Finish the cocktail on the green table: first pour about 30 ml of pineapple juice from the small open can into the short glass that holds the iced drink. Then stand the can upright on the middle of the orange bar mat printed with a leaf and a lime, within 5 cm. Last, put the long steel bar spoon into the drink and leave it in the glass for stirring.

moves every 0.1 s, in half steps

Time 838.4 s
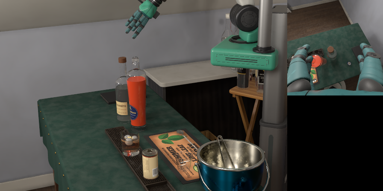C520 R483608755433575498496499600126t518426647i518574647m482574647r482426647e578508761

Rt500501500i500499500m500499500r500501500
R504504489500498500500t500512500i500488500m500488500r500512500
R513510468498496498500
R524516448498494498500t500510499i500490499m500490499r500510499
R529522433498492498500t500506499i500490499m500490499r500510499
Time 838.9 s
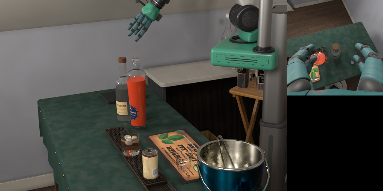C520 R486611746434575495492499600105t518440647i518560647m482560647r482440647e578508759

R533526421499490496500t500505500i500489500m500489500r500511500
R537528412499488496500t500505500i500488500m500488500r500512500
R540528408501488496500t500507500i500488500m500488500r500512500
R540528410501488496500t500508500i500489500m500489500r500511500
R538530408501488496500t500508500i500495500m500495500r500505500
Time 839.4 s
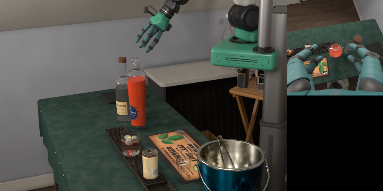C520 R497619723438578489482499598077t518450646i518543647m482543647r482458647e577509749

R538530410501488496500t500509500i500496500m500496500r500504500
R540528408502486498500t500505500i500499500m500499500r500501500
R540528408502486498500t500506500i500484498m500484498r500516498
R538530410502488498500i500499500m500499500r500501500
R534532409502488500500t500514498i500484497m500484497r500516497
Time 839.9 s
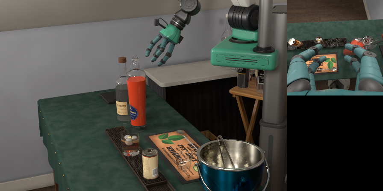C520 R507627698440579485471497596059t518460646i518534646m482534646r482466646e575513735

R530536410504490501500t500501500i500507501m500507501r500493501
R526540409504492501500i500507501m500507501r500493501
R519546410504492501500
R513552411503494503500
R506554413
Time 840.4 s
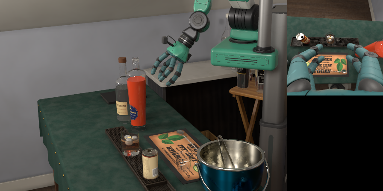C520 R513640673440579484465492593063t518460646i518539647m482539647r482461647e572524715

R506554413502498502500
R506556413501500504500
R506556413499500506500
R506554413497500505500
R506554413497502505500
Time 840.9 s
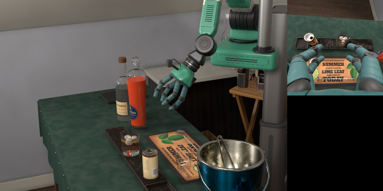C520 R514655649437576484466491594064t518460646i518540647m482540647r482460647e572541695

R506556413494504507500
R506556415492504507500
R508556416492504507500
R508556414490506506500
R507550422490506506500
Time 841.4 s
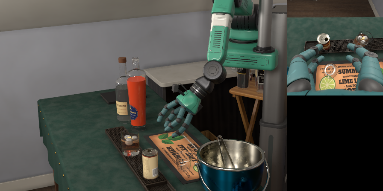C520 R516671625432571483472495596064t518460646i518540647m482540647r482460647e575563679

R504542433490504506500
R503532449491502504500
R502524462493502503500
R501514476496502501500
hold
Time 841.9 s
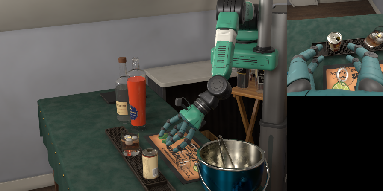C520 R516678614429568482475500597064t518460646i518540647m482540647r482460647e577578673

hold
R498502500
R490510498
R478520495
R467530491
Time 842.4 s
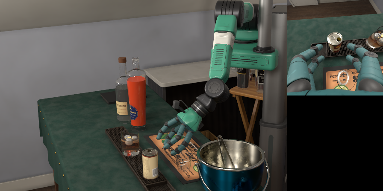C520 R513680614429568481474500597064t518460646i518540647m482540647r482460647e576581673

R460536487
R459540489
R459540489
R463534490
R471528492
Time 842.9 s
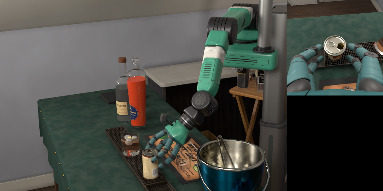C520 R503691611430569482475500597064t518460646i518540647m482540647r482460647e570596674

R481518494
R488510497
R494504499
R498502500
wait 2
Rt500505500i500495500m500495500r500505500
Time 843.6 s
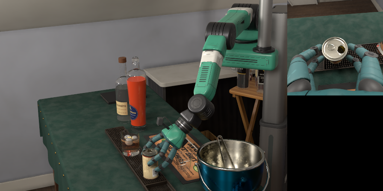C520 R500693610430568481474500597064t518460646i518540647m482540647r482460647e568601674

hold
Rt500505500i500495500m500495500r500505500
Rt500505500i500495500m500495500r500505500
Rt500505500i500495500m500495500r500505500
Rt500505500i500495500m500495500r500505500
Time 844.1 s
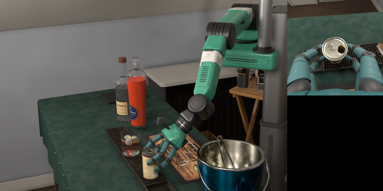C520 R500693610430568481474500597048t518468647i518533647m482533647r482468647e568601674

Rt500505500i500495500m500495500r500505500
Rt500505500i500495500m500495500r500505500
Rt500501499i500498499m500498499r500502499
Rt500506498i500490497m500490497r500509497
Rt500511497i500482495m500483495r500517495
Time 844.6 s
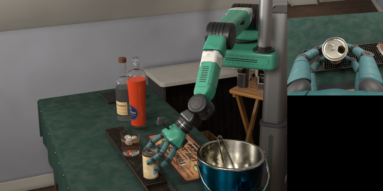C520 R500693610430568481474500597042t518471646i518529646m482529646r482471646e568601674

Rt500515496i500479494m500479494r500521494
Rt500514496
hold
R498500500
hold
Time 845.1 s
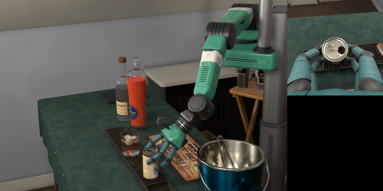C520 R500693610430569481474500597039t519473646i518528646m482528646r482472646e568601674

hold
hold
R500494500500498502500
R500484500500494502500
R498478502500490500500
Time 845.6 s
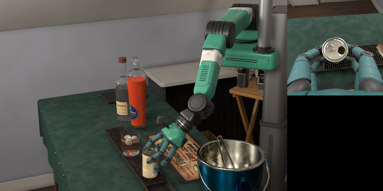C520 R500691610429568480472500596039t519473646i518528646m482528646r482472646e568598674

R497480505500486500500
R498484510500484500500
R497490514500480500500
R495494515500478500500
R495498513500476500500
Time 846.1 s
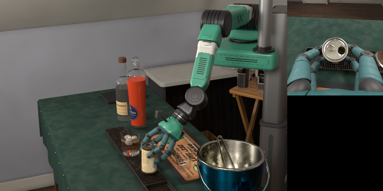C520 R499688613434568468457500590039t519473646i518528646m482528646r482472646e564589677

R495500513500474500500
R496500511500476500500
R496500511500478500500
R496498511500476498500
R494498511500476498500
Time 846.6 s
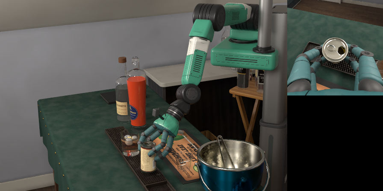C520 R498688615443568454438500578039t519473646i518528646m482528646r482472646e558584681

R494500511500478500500
R496500511500478500500
R496498509500476500500
R494500511500476500500
R494502511500478500500
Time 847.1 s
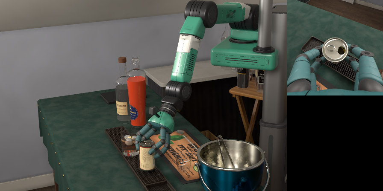C520 R497688618454568443422500563039t519473646i518528646m482528646r482472646e551582686

R494504511500478500500
R496506509500480500500
R498512508500484500500
R499518506500488500500
R499518504498490500500
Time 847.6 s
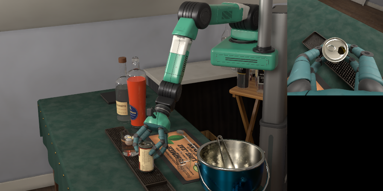C520 R496691620463568437413500550039t519473646i518528646m482528646r482472646e546584690

R500514502
R500510500500498500500
hold
hold
hold
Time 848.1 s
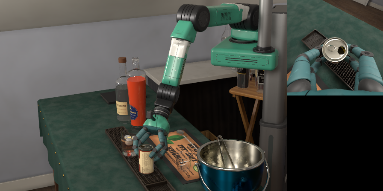C520 R496693620465568436412500547039t519473646i518528646m482528646r482472646e545586691

hold
hold
hold
Rt500510497i500484496m500484496r500516496
Rt500504499i500494499m500494499r500506499
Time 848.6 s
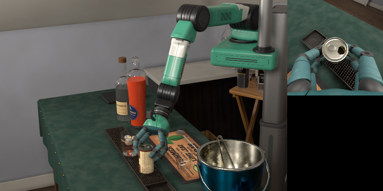C520 R496693620465568436412500548039t519473646i518528646m482528646r482472646e545586691

Rt500499500i500501500m500501500r500499500
Rt500497500i500503500m500503500r500497500
Rt500496500i500504500m500504500r500495500
Rt500487500i500512500m500513500r500487500
Ri500512500m500511500r500489500
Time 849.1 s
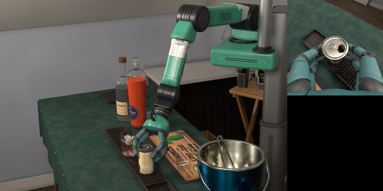C520 R496693620465568436412500548053t519466646i518534647m482534646r482466646e545586691

Ri500508500m500507500r500493500
Rt500498500
hold
hold
R500498500500504500500i500499500
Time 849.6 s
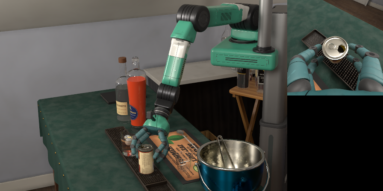C520 R496693620465568436412500548068t519458646i518542647m482541646r482459646e545586691

R500498500502508500500
R502498500504514499500
R502500498505520497500
R502500498505522497500
R500500498504522499500
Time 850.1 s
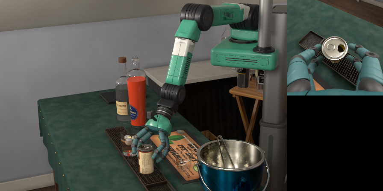C520 R496693620458571443420500560067t519458646i518541647m482541646r482459646e548585688

R501500496504522499500
R502500498503522497500
R502500498503520497500
R500498498503520497500
R500500498503518497500
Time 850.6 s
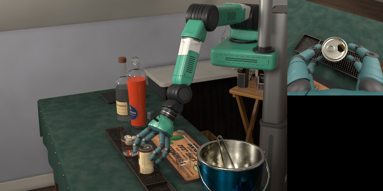C520 R497693620450574455433500574067t519458646i518541647m482541646r482459646e553585684

R500500498503518497500
R500500500502520498500
R502500500502520498500
R502500498502520498500
R500500498500522498500
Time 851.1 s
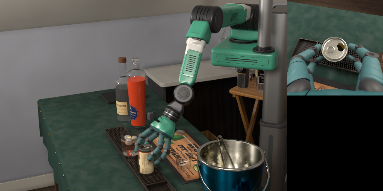C520 R497693620444576466447500585067t519458646i518541647m482541646r482459646e557586681

R500500498500528498500
R500502498500532498500
R503502497500534498500
R501500496500536500500
R502502498502536500500
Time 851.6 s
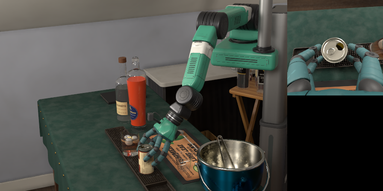C520 R497693620438576483474500597067t519458646i518541647m482541646r482459646e562592678

R502502498502532500500
R502502498500526500500
R500500498500520500500
R498498498500514500500
R500500498500510500500
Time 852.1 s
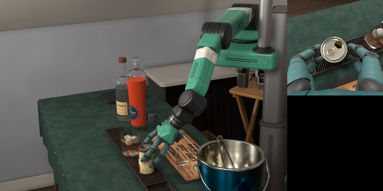C520 R497693620436577498496500600067t519458646i518541647m482541646r482459646e565601676

R500500500
hold
hold
R500502498499500514500t500505500i500495500m500495500r500505500
R499504496499500524500
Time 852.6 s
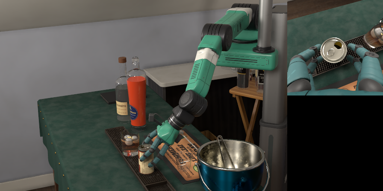C520 R497693620433574499499500600065t519460646i518540647m482540646r482460646e566603675

R501504496500500518500t500505500i500495500m500495500r500505500
Rt500505500i500495500m500495500r500505500
Rt500505500i500495500m500495500r500505500
Rt500504500i500495500m500495500r500505500
Rt500504500i500495500m500495500r500505500
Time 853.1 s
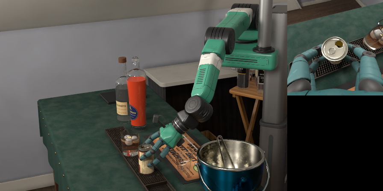C520 R497693619427568499499500600049t519468646i518532647m482532647r482467646e568605674

Rt500504500i500495500m500495500r500505500
Rt500504500i500495500m500495500r500505500
R500498500t500504500i500499500m500501500r500499500
R500490500t500504499i500493498m500493498r500507498
R500478500t500509498i500485496m500484496r500515496
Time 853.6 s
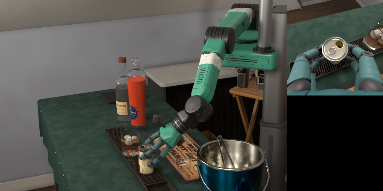C520 R497693619427568499499500600042t519472646i518529647m482530647r482470646e568604674

R500458500t500513496i500478493m500478493r500522493
R500444502500498500500i500481494m500482495r500518495
R498434510499494496500m500484495
R497434524496490489500
R492454537493484484500
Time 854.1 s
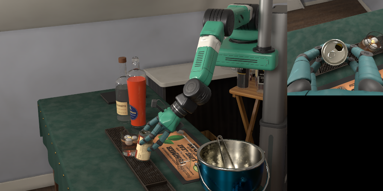C520 R496678621430571495494501600037t519473646i518526646m482525646r482473646e566585677

R492480545490482479500
R492496545487484477500
R493498543485486476500
R495500544485490476500
R493498543485492474500
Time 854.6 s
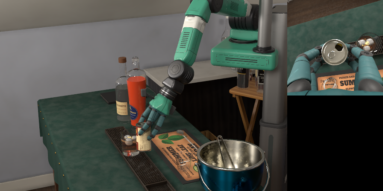C520 R495676633447581476482516597037t519473646i518526646m482525646r482473646e556567688

R493500541485492474500
R493500541483492474500
R493500541483494474500
R493500541485494474500
R494500540485494474500
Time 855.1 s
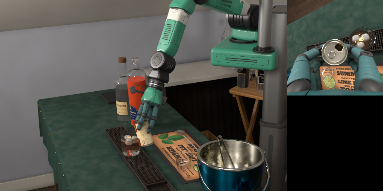C520 R494676643470587460482535592037t519473646i518526646m482525646r482473646e545561700

R494500538485496474500
R495500534487496477500
R496500528490498481500
R496502520493498486500
R497500512496498491500
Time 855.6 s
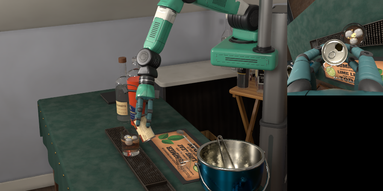C520 R493676651488586450487548587037t519473646i518526646m482525646r482473646e537562709

hold
hold
R500500500
hold
hold
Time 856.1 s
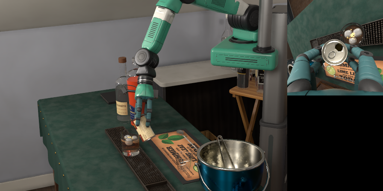C520 R493677652489586450487549586037t519473646i518526646m482525646r482473646e536562710

R500498500498502498500
R498498500499504496500
R494498499498506491500
R493498496498508489500
R491498496499512485500t499514496i500480494m500481494r500520494
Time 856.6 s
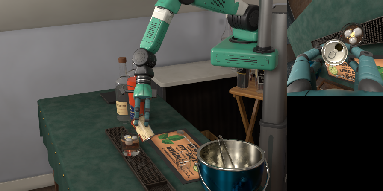C520 R492676651492586449494551586037t519473646i518526646m482525646r482473646e535563711

R493496496499514484500
R491496496501512486500
R493496496503508488500
R495498497502506492500
R497498497501504494500
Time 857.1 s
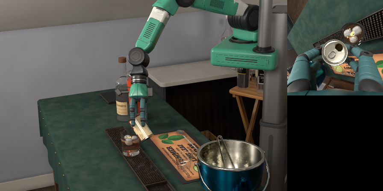C520 R490676650497587450508550586037t519473646i518526646m482525646r482474646e534566711

hold
hold
hold
hold
hold
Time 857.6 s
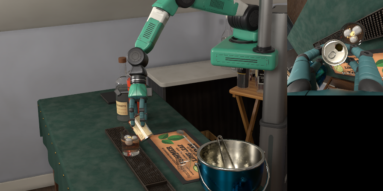C520 R490675650498587451510549587037t519473646i518526646m482525646r482474646e533566711

hold
hold
hold
hold
R500500500498500498500
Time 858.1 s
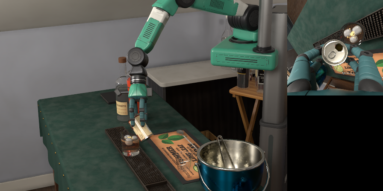C520 R490676650498587451510549587037t519473646i518526646m482525646r482474646e533566711

R500502502490500488500
R497504503482500478500
R493504503481500475500
R495504503480498477500
R497502503478500479500
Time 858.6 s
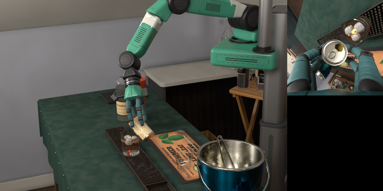C520 R489676650513578439519558579037t519473646i518526646m482525646r482474646e527574716

R495502505478500477500
R495502505480500477500
R495502505482500480500
R497502503485500483500
R497502503488500487500
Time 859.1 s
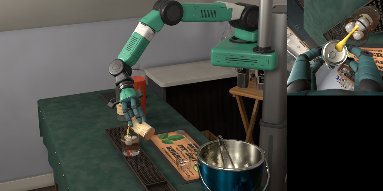C520 R489676651527563427531566568037t519473646i518526646m482525646r482474646e522585721

hold
hold
hold
hold
hold
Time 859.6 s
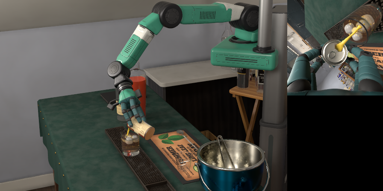C520 R489677651528560425533567567037t519473646i518526646m482525646r482474646e521587722

hold
hold
hold
hold
hold
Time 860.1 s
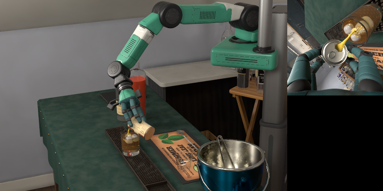C520 R489677651528560425533567567037t519473646i518526646m482525646r482474646e521587722

hold
hold
hold
hold
hold
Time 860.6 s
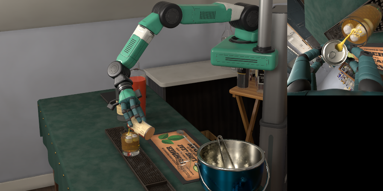C520 R489677651528560425533567567037t519473646i518526646m482525646r482474646e521587722

hold
hold
hold
R500498500503500503500
R502498498509500508500
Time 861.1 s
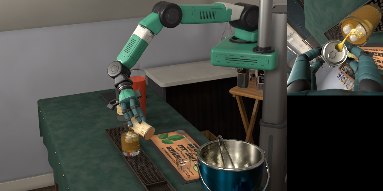C520 R488677651528561426532567567037t519473646i518526646m482525646r482474646e521587721

R505498497513500515500
R505496495516500520500
R505496497518500522500
R503496497520500523500
R503494497520500523500
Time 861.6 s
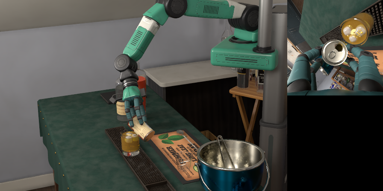C520 R489676650515576436521561577037t519473646i518526646m482525646r482474646e526576717

R503494497520500523500
R505494497520500523500
R505494497520500521500
R502494498514500513500
R500498500
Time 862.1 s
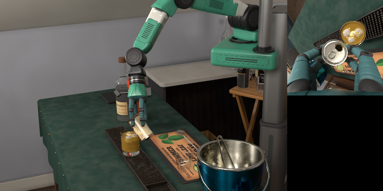C520 R490675650500587450510550586037t519473646i518526646m482525646r482474646e533567711

hold
hold
hold
hold
hold
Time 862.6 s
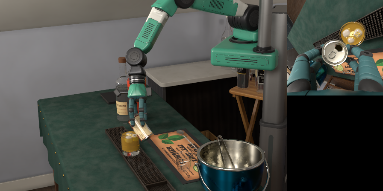C520 R490675650500587450510549586037t519473646i518526646m482525646r482474646e533567711

hold
hold
R506500501503496505500
R510500502507494508500
R516500501510490510500
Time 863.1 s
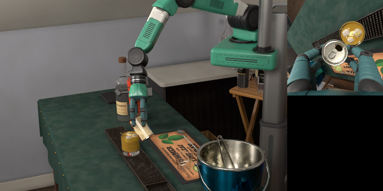C520 R491676650499588452507548588037t519473646i518526646m482525646r482474646e534566711

R520502502512486513500
R524504503515484517500
R530504504516482520500
R532504505516480522500
R530504504516478522500
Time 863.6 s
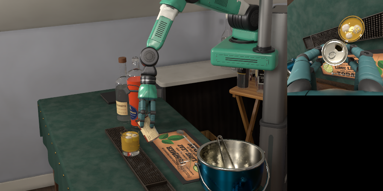C520 R497677652490593464485535593037t519473646i518526646m482525646r482474646e540561706

R530504504514476519500
R531506507512476519500
R531506507512474521500
R531506507512474521500
R534504505510474519500
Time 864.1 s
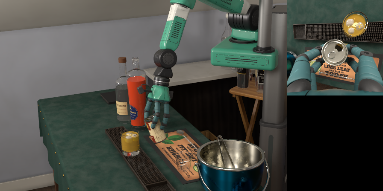C520 R505679653480594471458518589037t519473646i518526646m482525646r482474646e547557701

R533504507508474518500
R535506510506472518500
R535508510506470518500
R535508510505470515500
R535508508501470515500
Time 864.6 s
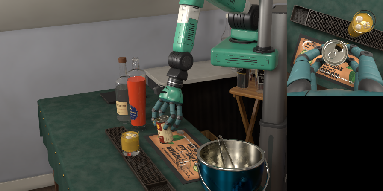C520 R514680655472591471434504575037t519473646i518526646m482525646r482474646e553554698

R537506508499468512500
R539506510498468510500
R539508510496468509500
R541508511492468507500
R543510511491468504500
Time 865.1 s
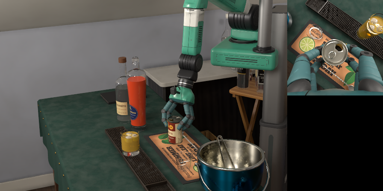C520 R525682657473587459414498552037t519473646i518526646m482525646r482474646e553554697

R539514510489470502500
R529534508490480500500
R515552505494490499500
R506552501
R500542500
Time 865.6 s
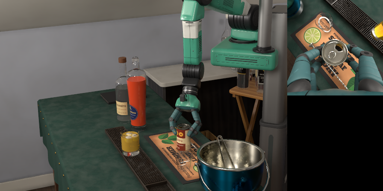C520 R532692659480584450407500537037t519473646i518526646m482525646r482474646e549564695

R500526500
R500514500
R500506500
hold
hold
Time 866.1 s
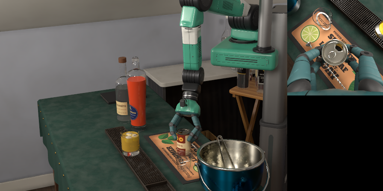C520 R532696659480584450407500537037t519473646i518526646m482525646r482474646e548568694

Rt500511498i500483496m500484496r500517496
Rt500495504i500498503m500499503r500501503
Rt500475505i500522505m500524505r500478505
Rt500460501i500542501m500538502r500458501
Rt500462496i500539498m500540498r500462498
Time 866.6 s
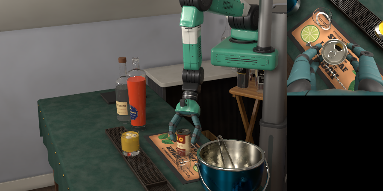C520 R532696659480584450407500537082t519449651i518546651m482546651r482453651e548568694

Rt500479496i500525496r500475496
Rt500491498i500513497m500514497r500488497
Rm500507498
Rt500497499
hold
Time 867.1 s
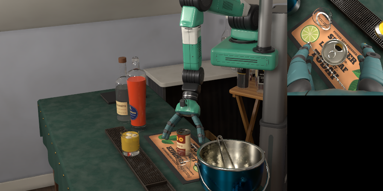C520 R532696659480584450407500537126t519426647i518574647m482573647r482427647e548568694

R500492500t500513500i500488500m500488500r500511500
R500474500m500488500
R500454502502498502500t500511499i500490499m500489499r500510499
R503440505503496503500t500506499i500490499m500490499r500509499
R504442509509492504500t500505500i500489500m500489500r500510500
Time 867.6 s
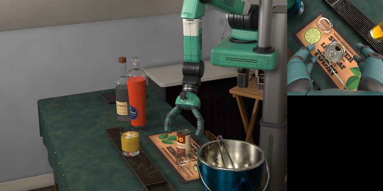C520 R532687659480584450407499536103t519440646i518559647m482558646r482441647e550559697

R507462516519484506500t500505500i500488500m500488500r500511500
R508482518525480507500t500506500i500488499m500487497r500512500
R510496519525478507500t500508500i500488494m500488493r500511496
R510502521523478505500t500508500i500488489m500486486r500512491
R509504522524478503500t500509499i500488486m500488487r500513485
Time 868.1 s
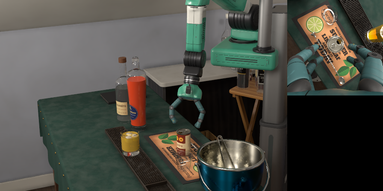C520 R534682665482592465402488517072t519451647i518539641m482537639r482460643e555550699

R509504522524478501500t500509495i500489490m500489492r500511488
R509504522525478499500t500509491i500490495m500490497r500510493
R509504522525476499500t500510488i500490498m500488499r500510498
R511504523523476497500t500511489i500489499m500495499r500512499
R509504522522478494500t500509493i500495500m500495500r500505500
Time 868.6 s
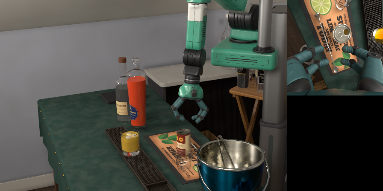C520 R537683672488598483401487492038t519468634i518522631m482521630r482478631e557549698

R509506524522478492500t500508497i500495500m500496500r500505500
R509506522519478490500t500507499r500503500
R508504518515482489500t500506500m500498500
R505502515512486490500t500505500
R504502511510490494500t500505500
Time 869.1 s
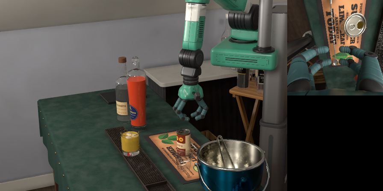C520 R540684678498600498404498473022t519479631i518517631m482517631r482483631e556550698

R503502507505494497500t500501499i500498499m500498499r500502499
Rt500503498i500494497m500494497r500506497
R500500500t500502499i500497499m500497499r500503499
Rt500502501i500502501m500502501r500498501
hold
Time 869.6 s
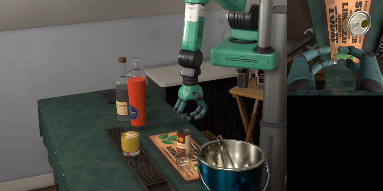C520 R540685678500600500404500471015t519483630i518514629m482514629r482486629e556551698

R500508500
R498522500
R498536498
R498548498
R498558498
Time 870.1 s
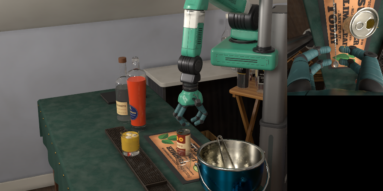C520 R540692678500600500404500471018t519483631i518517630m482517630r482483630e554557695

R498564498
R500564500
R500558500500498500500
R500548500
R500536500
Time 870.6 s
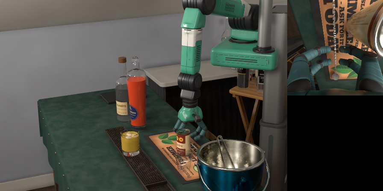C520 R540708678500600500405500470018t519483631i518517630m482517630r482483630e550572690

R500526500
R500516500
R500510500
hold
hold
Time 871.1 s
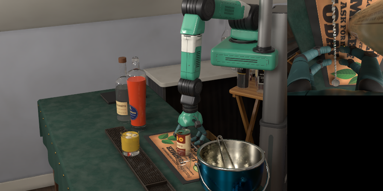C520 R540712678500600500405500470018t519483631i518517630m482517630r482483630e549576689

hold
Rt500505500i500495500m500495500r500505500
hold
Rt500505500i500495500m500495500r500505500
Rt500503500i500495500m500495500r500505500
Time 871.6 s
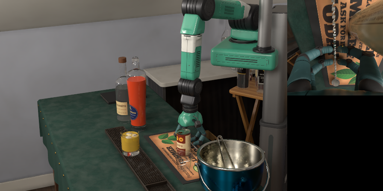C520 R540712678500600500405500470008t519488631i518512630m482512630r482488630e549576689

Rt500503500i500495500m500495500r500505500
Rt500503500i500495500m500495500r500505500
Rt500504500i500498500m500498500r500501500
Rt500500498i500498498m500498498r500503498
Rt500502497i500494496m500495496r500506496
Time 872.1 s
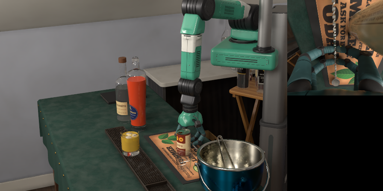C520 R540712678500600500405500470002t519491631i518509631m482509631r482491631e549575690

Rt500504496i500491494m500492494r500509494
R500496500i500493496m500492496r500508496
R500488500
R502476500m500493497
R502462502
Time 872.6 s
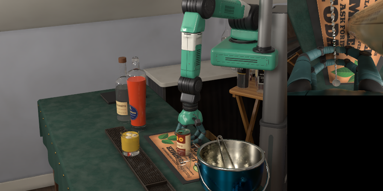C520 R540710678500600500405500470000t519491630i518507630m482508630r482492630e550573690

R500442500t500504498
R500426500
R498412500500502500500
R496402499498504500500
R486410497496510501500
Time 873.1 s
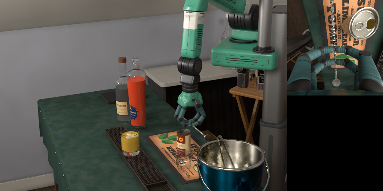C520 R540689678499600499404499471000t519491630i518507630m482508630r482492630e554554696

R473432494489520504500
R463458490486528507500
R457472489484532509500
R459480489484530509500
R457482489483530511500
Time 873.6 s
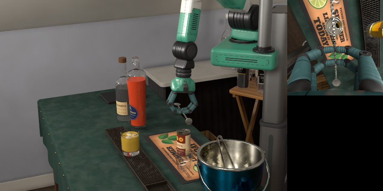C520 R530677675491599488400491496000t519491630i518507630m482508630r482492630e554545704

R457484489485530511500
R457482489485530511500
R458482487485530511500
R456482486483530511500
R456480486483530513500
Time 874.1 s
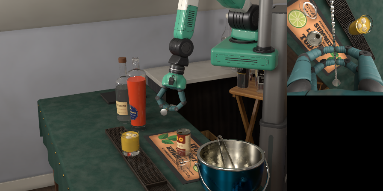C520 R517672671476595478405483527000t519491630i518507630m482508630r482492630e553543707

R456480486485528513500
R454480486485530513500
R454480486485530513500
R454480486484528515500
R454482486484528515500
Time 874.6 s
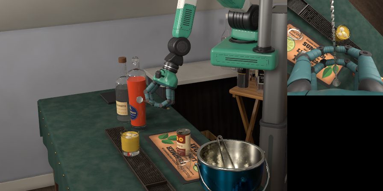C520 R504666668458587474419478554000t519491630i518507630m482508630r482492630e553543707

R452482486483530515500
R452480484483528515500
R454480484484528515500
R454480486484528517500
R452480486484526517500
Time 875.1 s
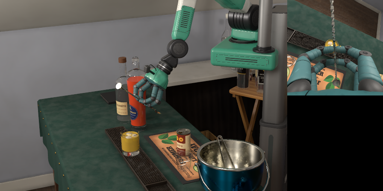C520 R491660664440576475440478577000t519491630i518507630m482508630r482492630e552546705

R450480483482528517500
R452482484482528517500
R454482484484526517500
R454480484482526517500
R454482484482526517500
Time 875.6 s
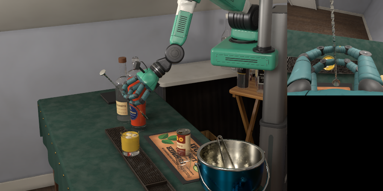C520 R477655660424562481465485592000t519491630i518507630m482508630r482492630e551552701

R456482484482526517500
R458484487483524515500i500494497r500508495
R464484488485522513500
R469488491487518514500
R477490493490512510500
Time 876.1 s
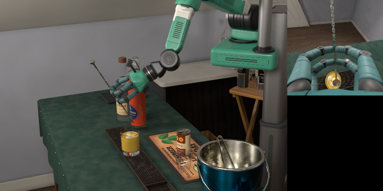C520 R466650657413549491487496599000t519491630i518507630m482508630r482492630e550559697

R485494495492508507500
R493496496495506505500
hold
hold
hold
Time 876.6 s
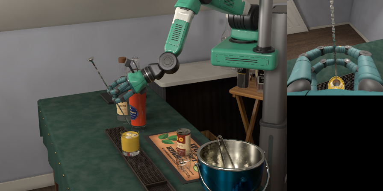C520 R464649656411545493492500600000t519491630i518507630m482508630r482492630e550561696

R500504500501500506500
R500508498501500513500
R503514497500500518500
R502516498498500520500m500492495
R506524499496500520500
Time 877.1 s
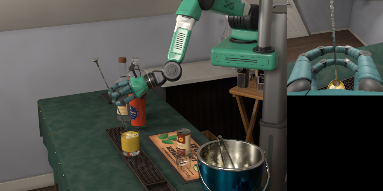C520 R464651655406534493492499600000t519491630i518507630m482508630r482492630e550567693

R508532500496500518500
R508540500499500512500
R508542500500500508500
R508542502
R506542501
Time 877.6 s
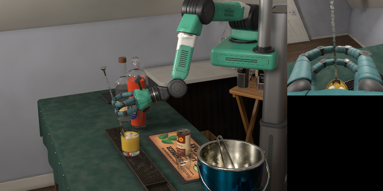C520 R466662655403524492492500600000t519491630i518507630m482508629r482492630e549580688

R504542501501500496500
R502540500502500492500
R498530500501500486500
R494520501502500480500
R490512500501500478500
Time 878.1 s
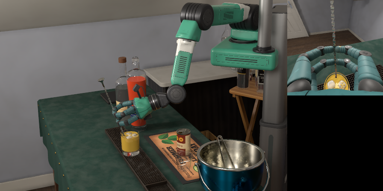C520 R466671656406534493492499600000t519491630i518507630m482508629r482492630e548584688

R490512498501500478500
R490514498503500478500
R492514500505500478500
R494514501503502476500
R496514499503500478500
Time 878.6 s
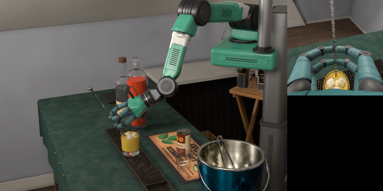C520 R464675655415553495493499600000t519491630i518507630m482508629r482492630e545580691

R496514499500500482500
R498512502499500484500
R498508500499498485500
R498506500498498489500
hold
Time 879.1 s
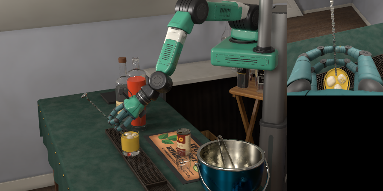C520 R463679655424564494492500600000t519491630i518507630m482508629r482492630e543579694

hold
hold
hold
hold
hold
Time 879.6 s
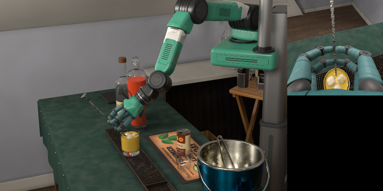C520 R463679655424565493492500600000t519491630i518507630m482508629r482492630e543579694

Rt500502499i500497498m500496498r500504498
Rt500499500i500499500m500499500r500501500
Rt500498500i500502500m500502500r500498500
Rt500496500i500504500m500504500r500496500
Rt500490501i500512500m500511500r500489500
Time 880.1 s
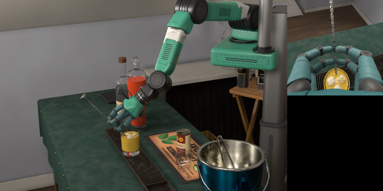C520 R463679655424565493492500600005t519488630i518509630m482510630r482490630e543579694

Rt500488500i500514500m500514500r500487500
Rt500492500m500510500
hold
hold
Rm500501500
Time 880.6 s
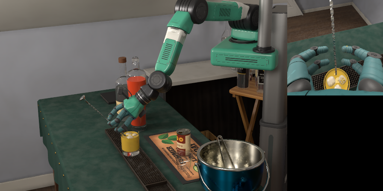C520 R463679655424565493492500600030t519477630i518523630m482523630r482477630e543579694

hold
hold
R502496498
R508490500
R518480502
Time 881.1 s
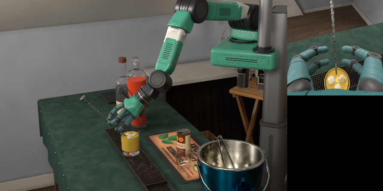C520 R464678655424565493492500600030t519477630i518523630m482523630r482477630e544578694

R528470504502500498500
R536458502
R546450504
R548448506
R542450503
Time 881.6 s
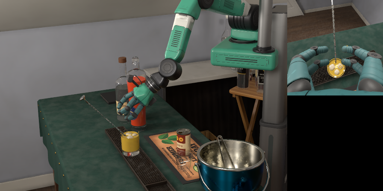C520 R474666656424565494492500600030t519477630i518523630m482523630r482477630e550564694

R534460503
R526472504
R516484501500500502500
R506492499
R500498500
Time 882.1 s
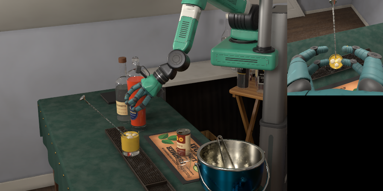C520 R481659657424564494491500600030t519477630i518523630m482523630r482477630e555557694

hold
hold
hold
hold
hold
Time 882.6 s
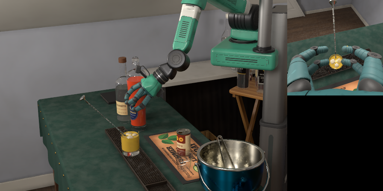C520 R480659657424564494491500600030t519477630i518523630m482523630r482477630e555557694

hold
hold
hold
hold
hold
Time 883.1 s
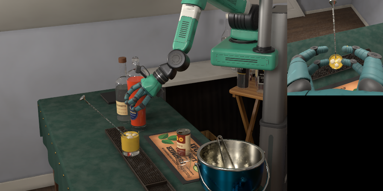C520 R480659657424564494491500600030t519477630i518523630m482523630r482477630e555557694

hold
hold
hold
hold
hold
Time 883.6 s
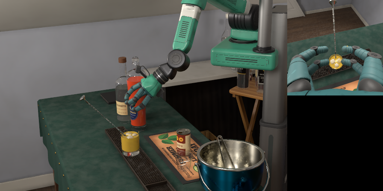C520 R480659657424564494491500600030t519477630i518523630m482523630r482477630e555557694

done
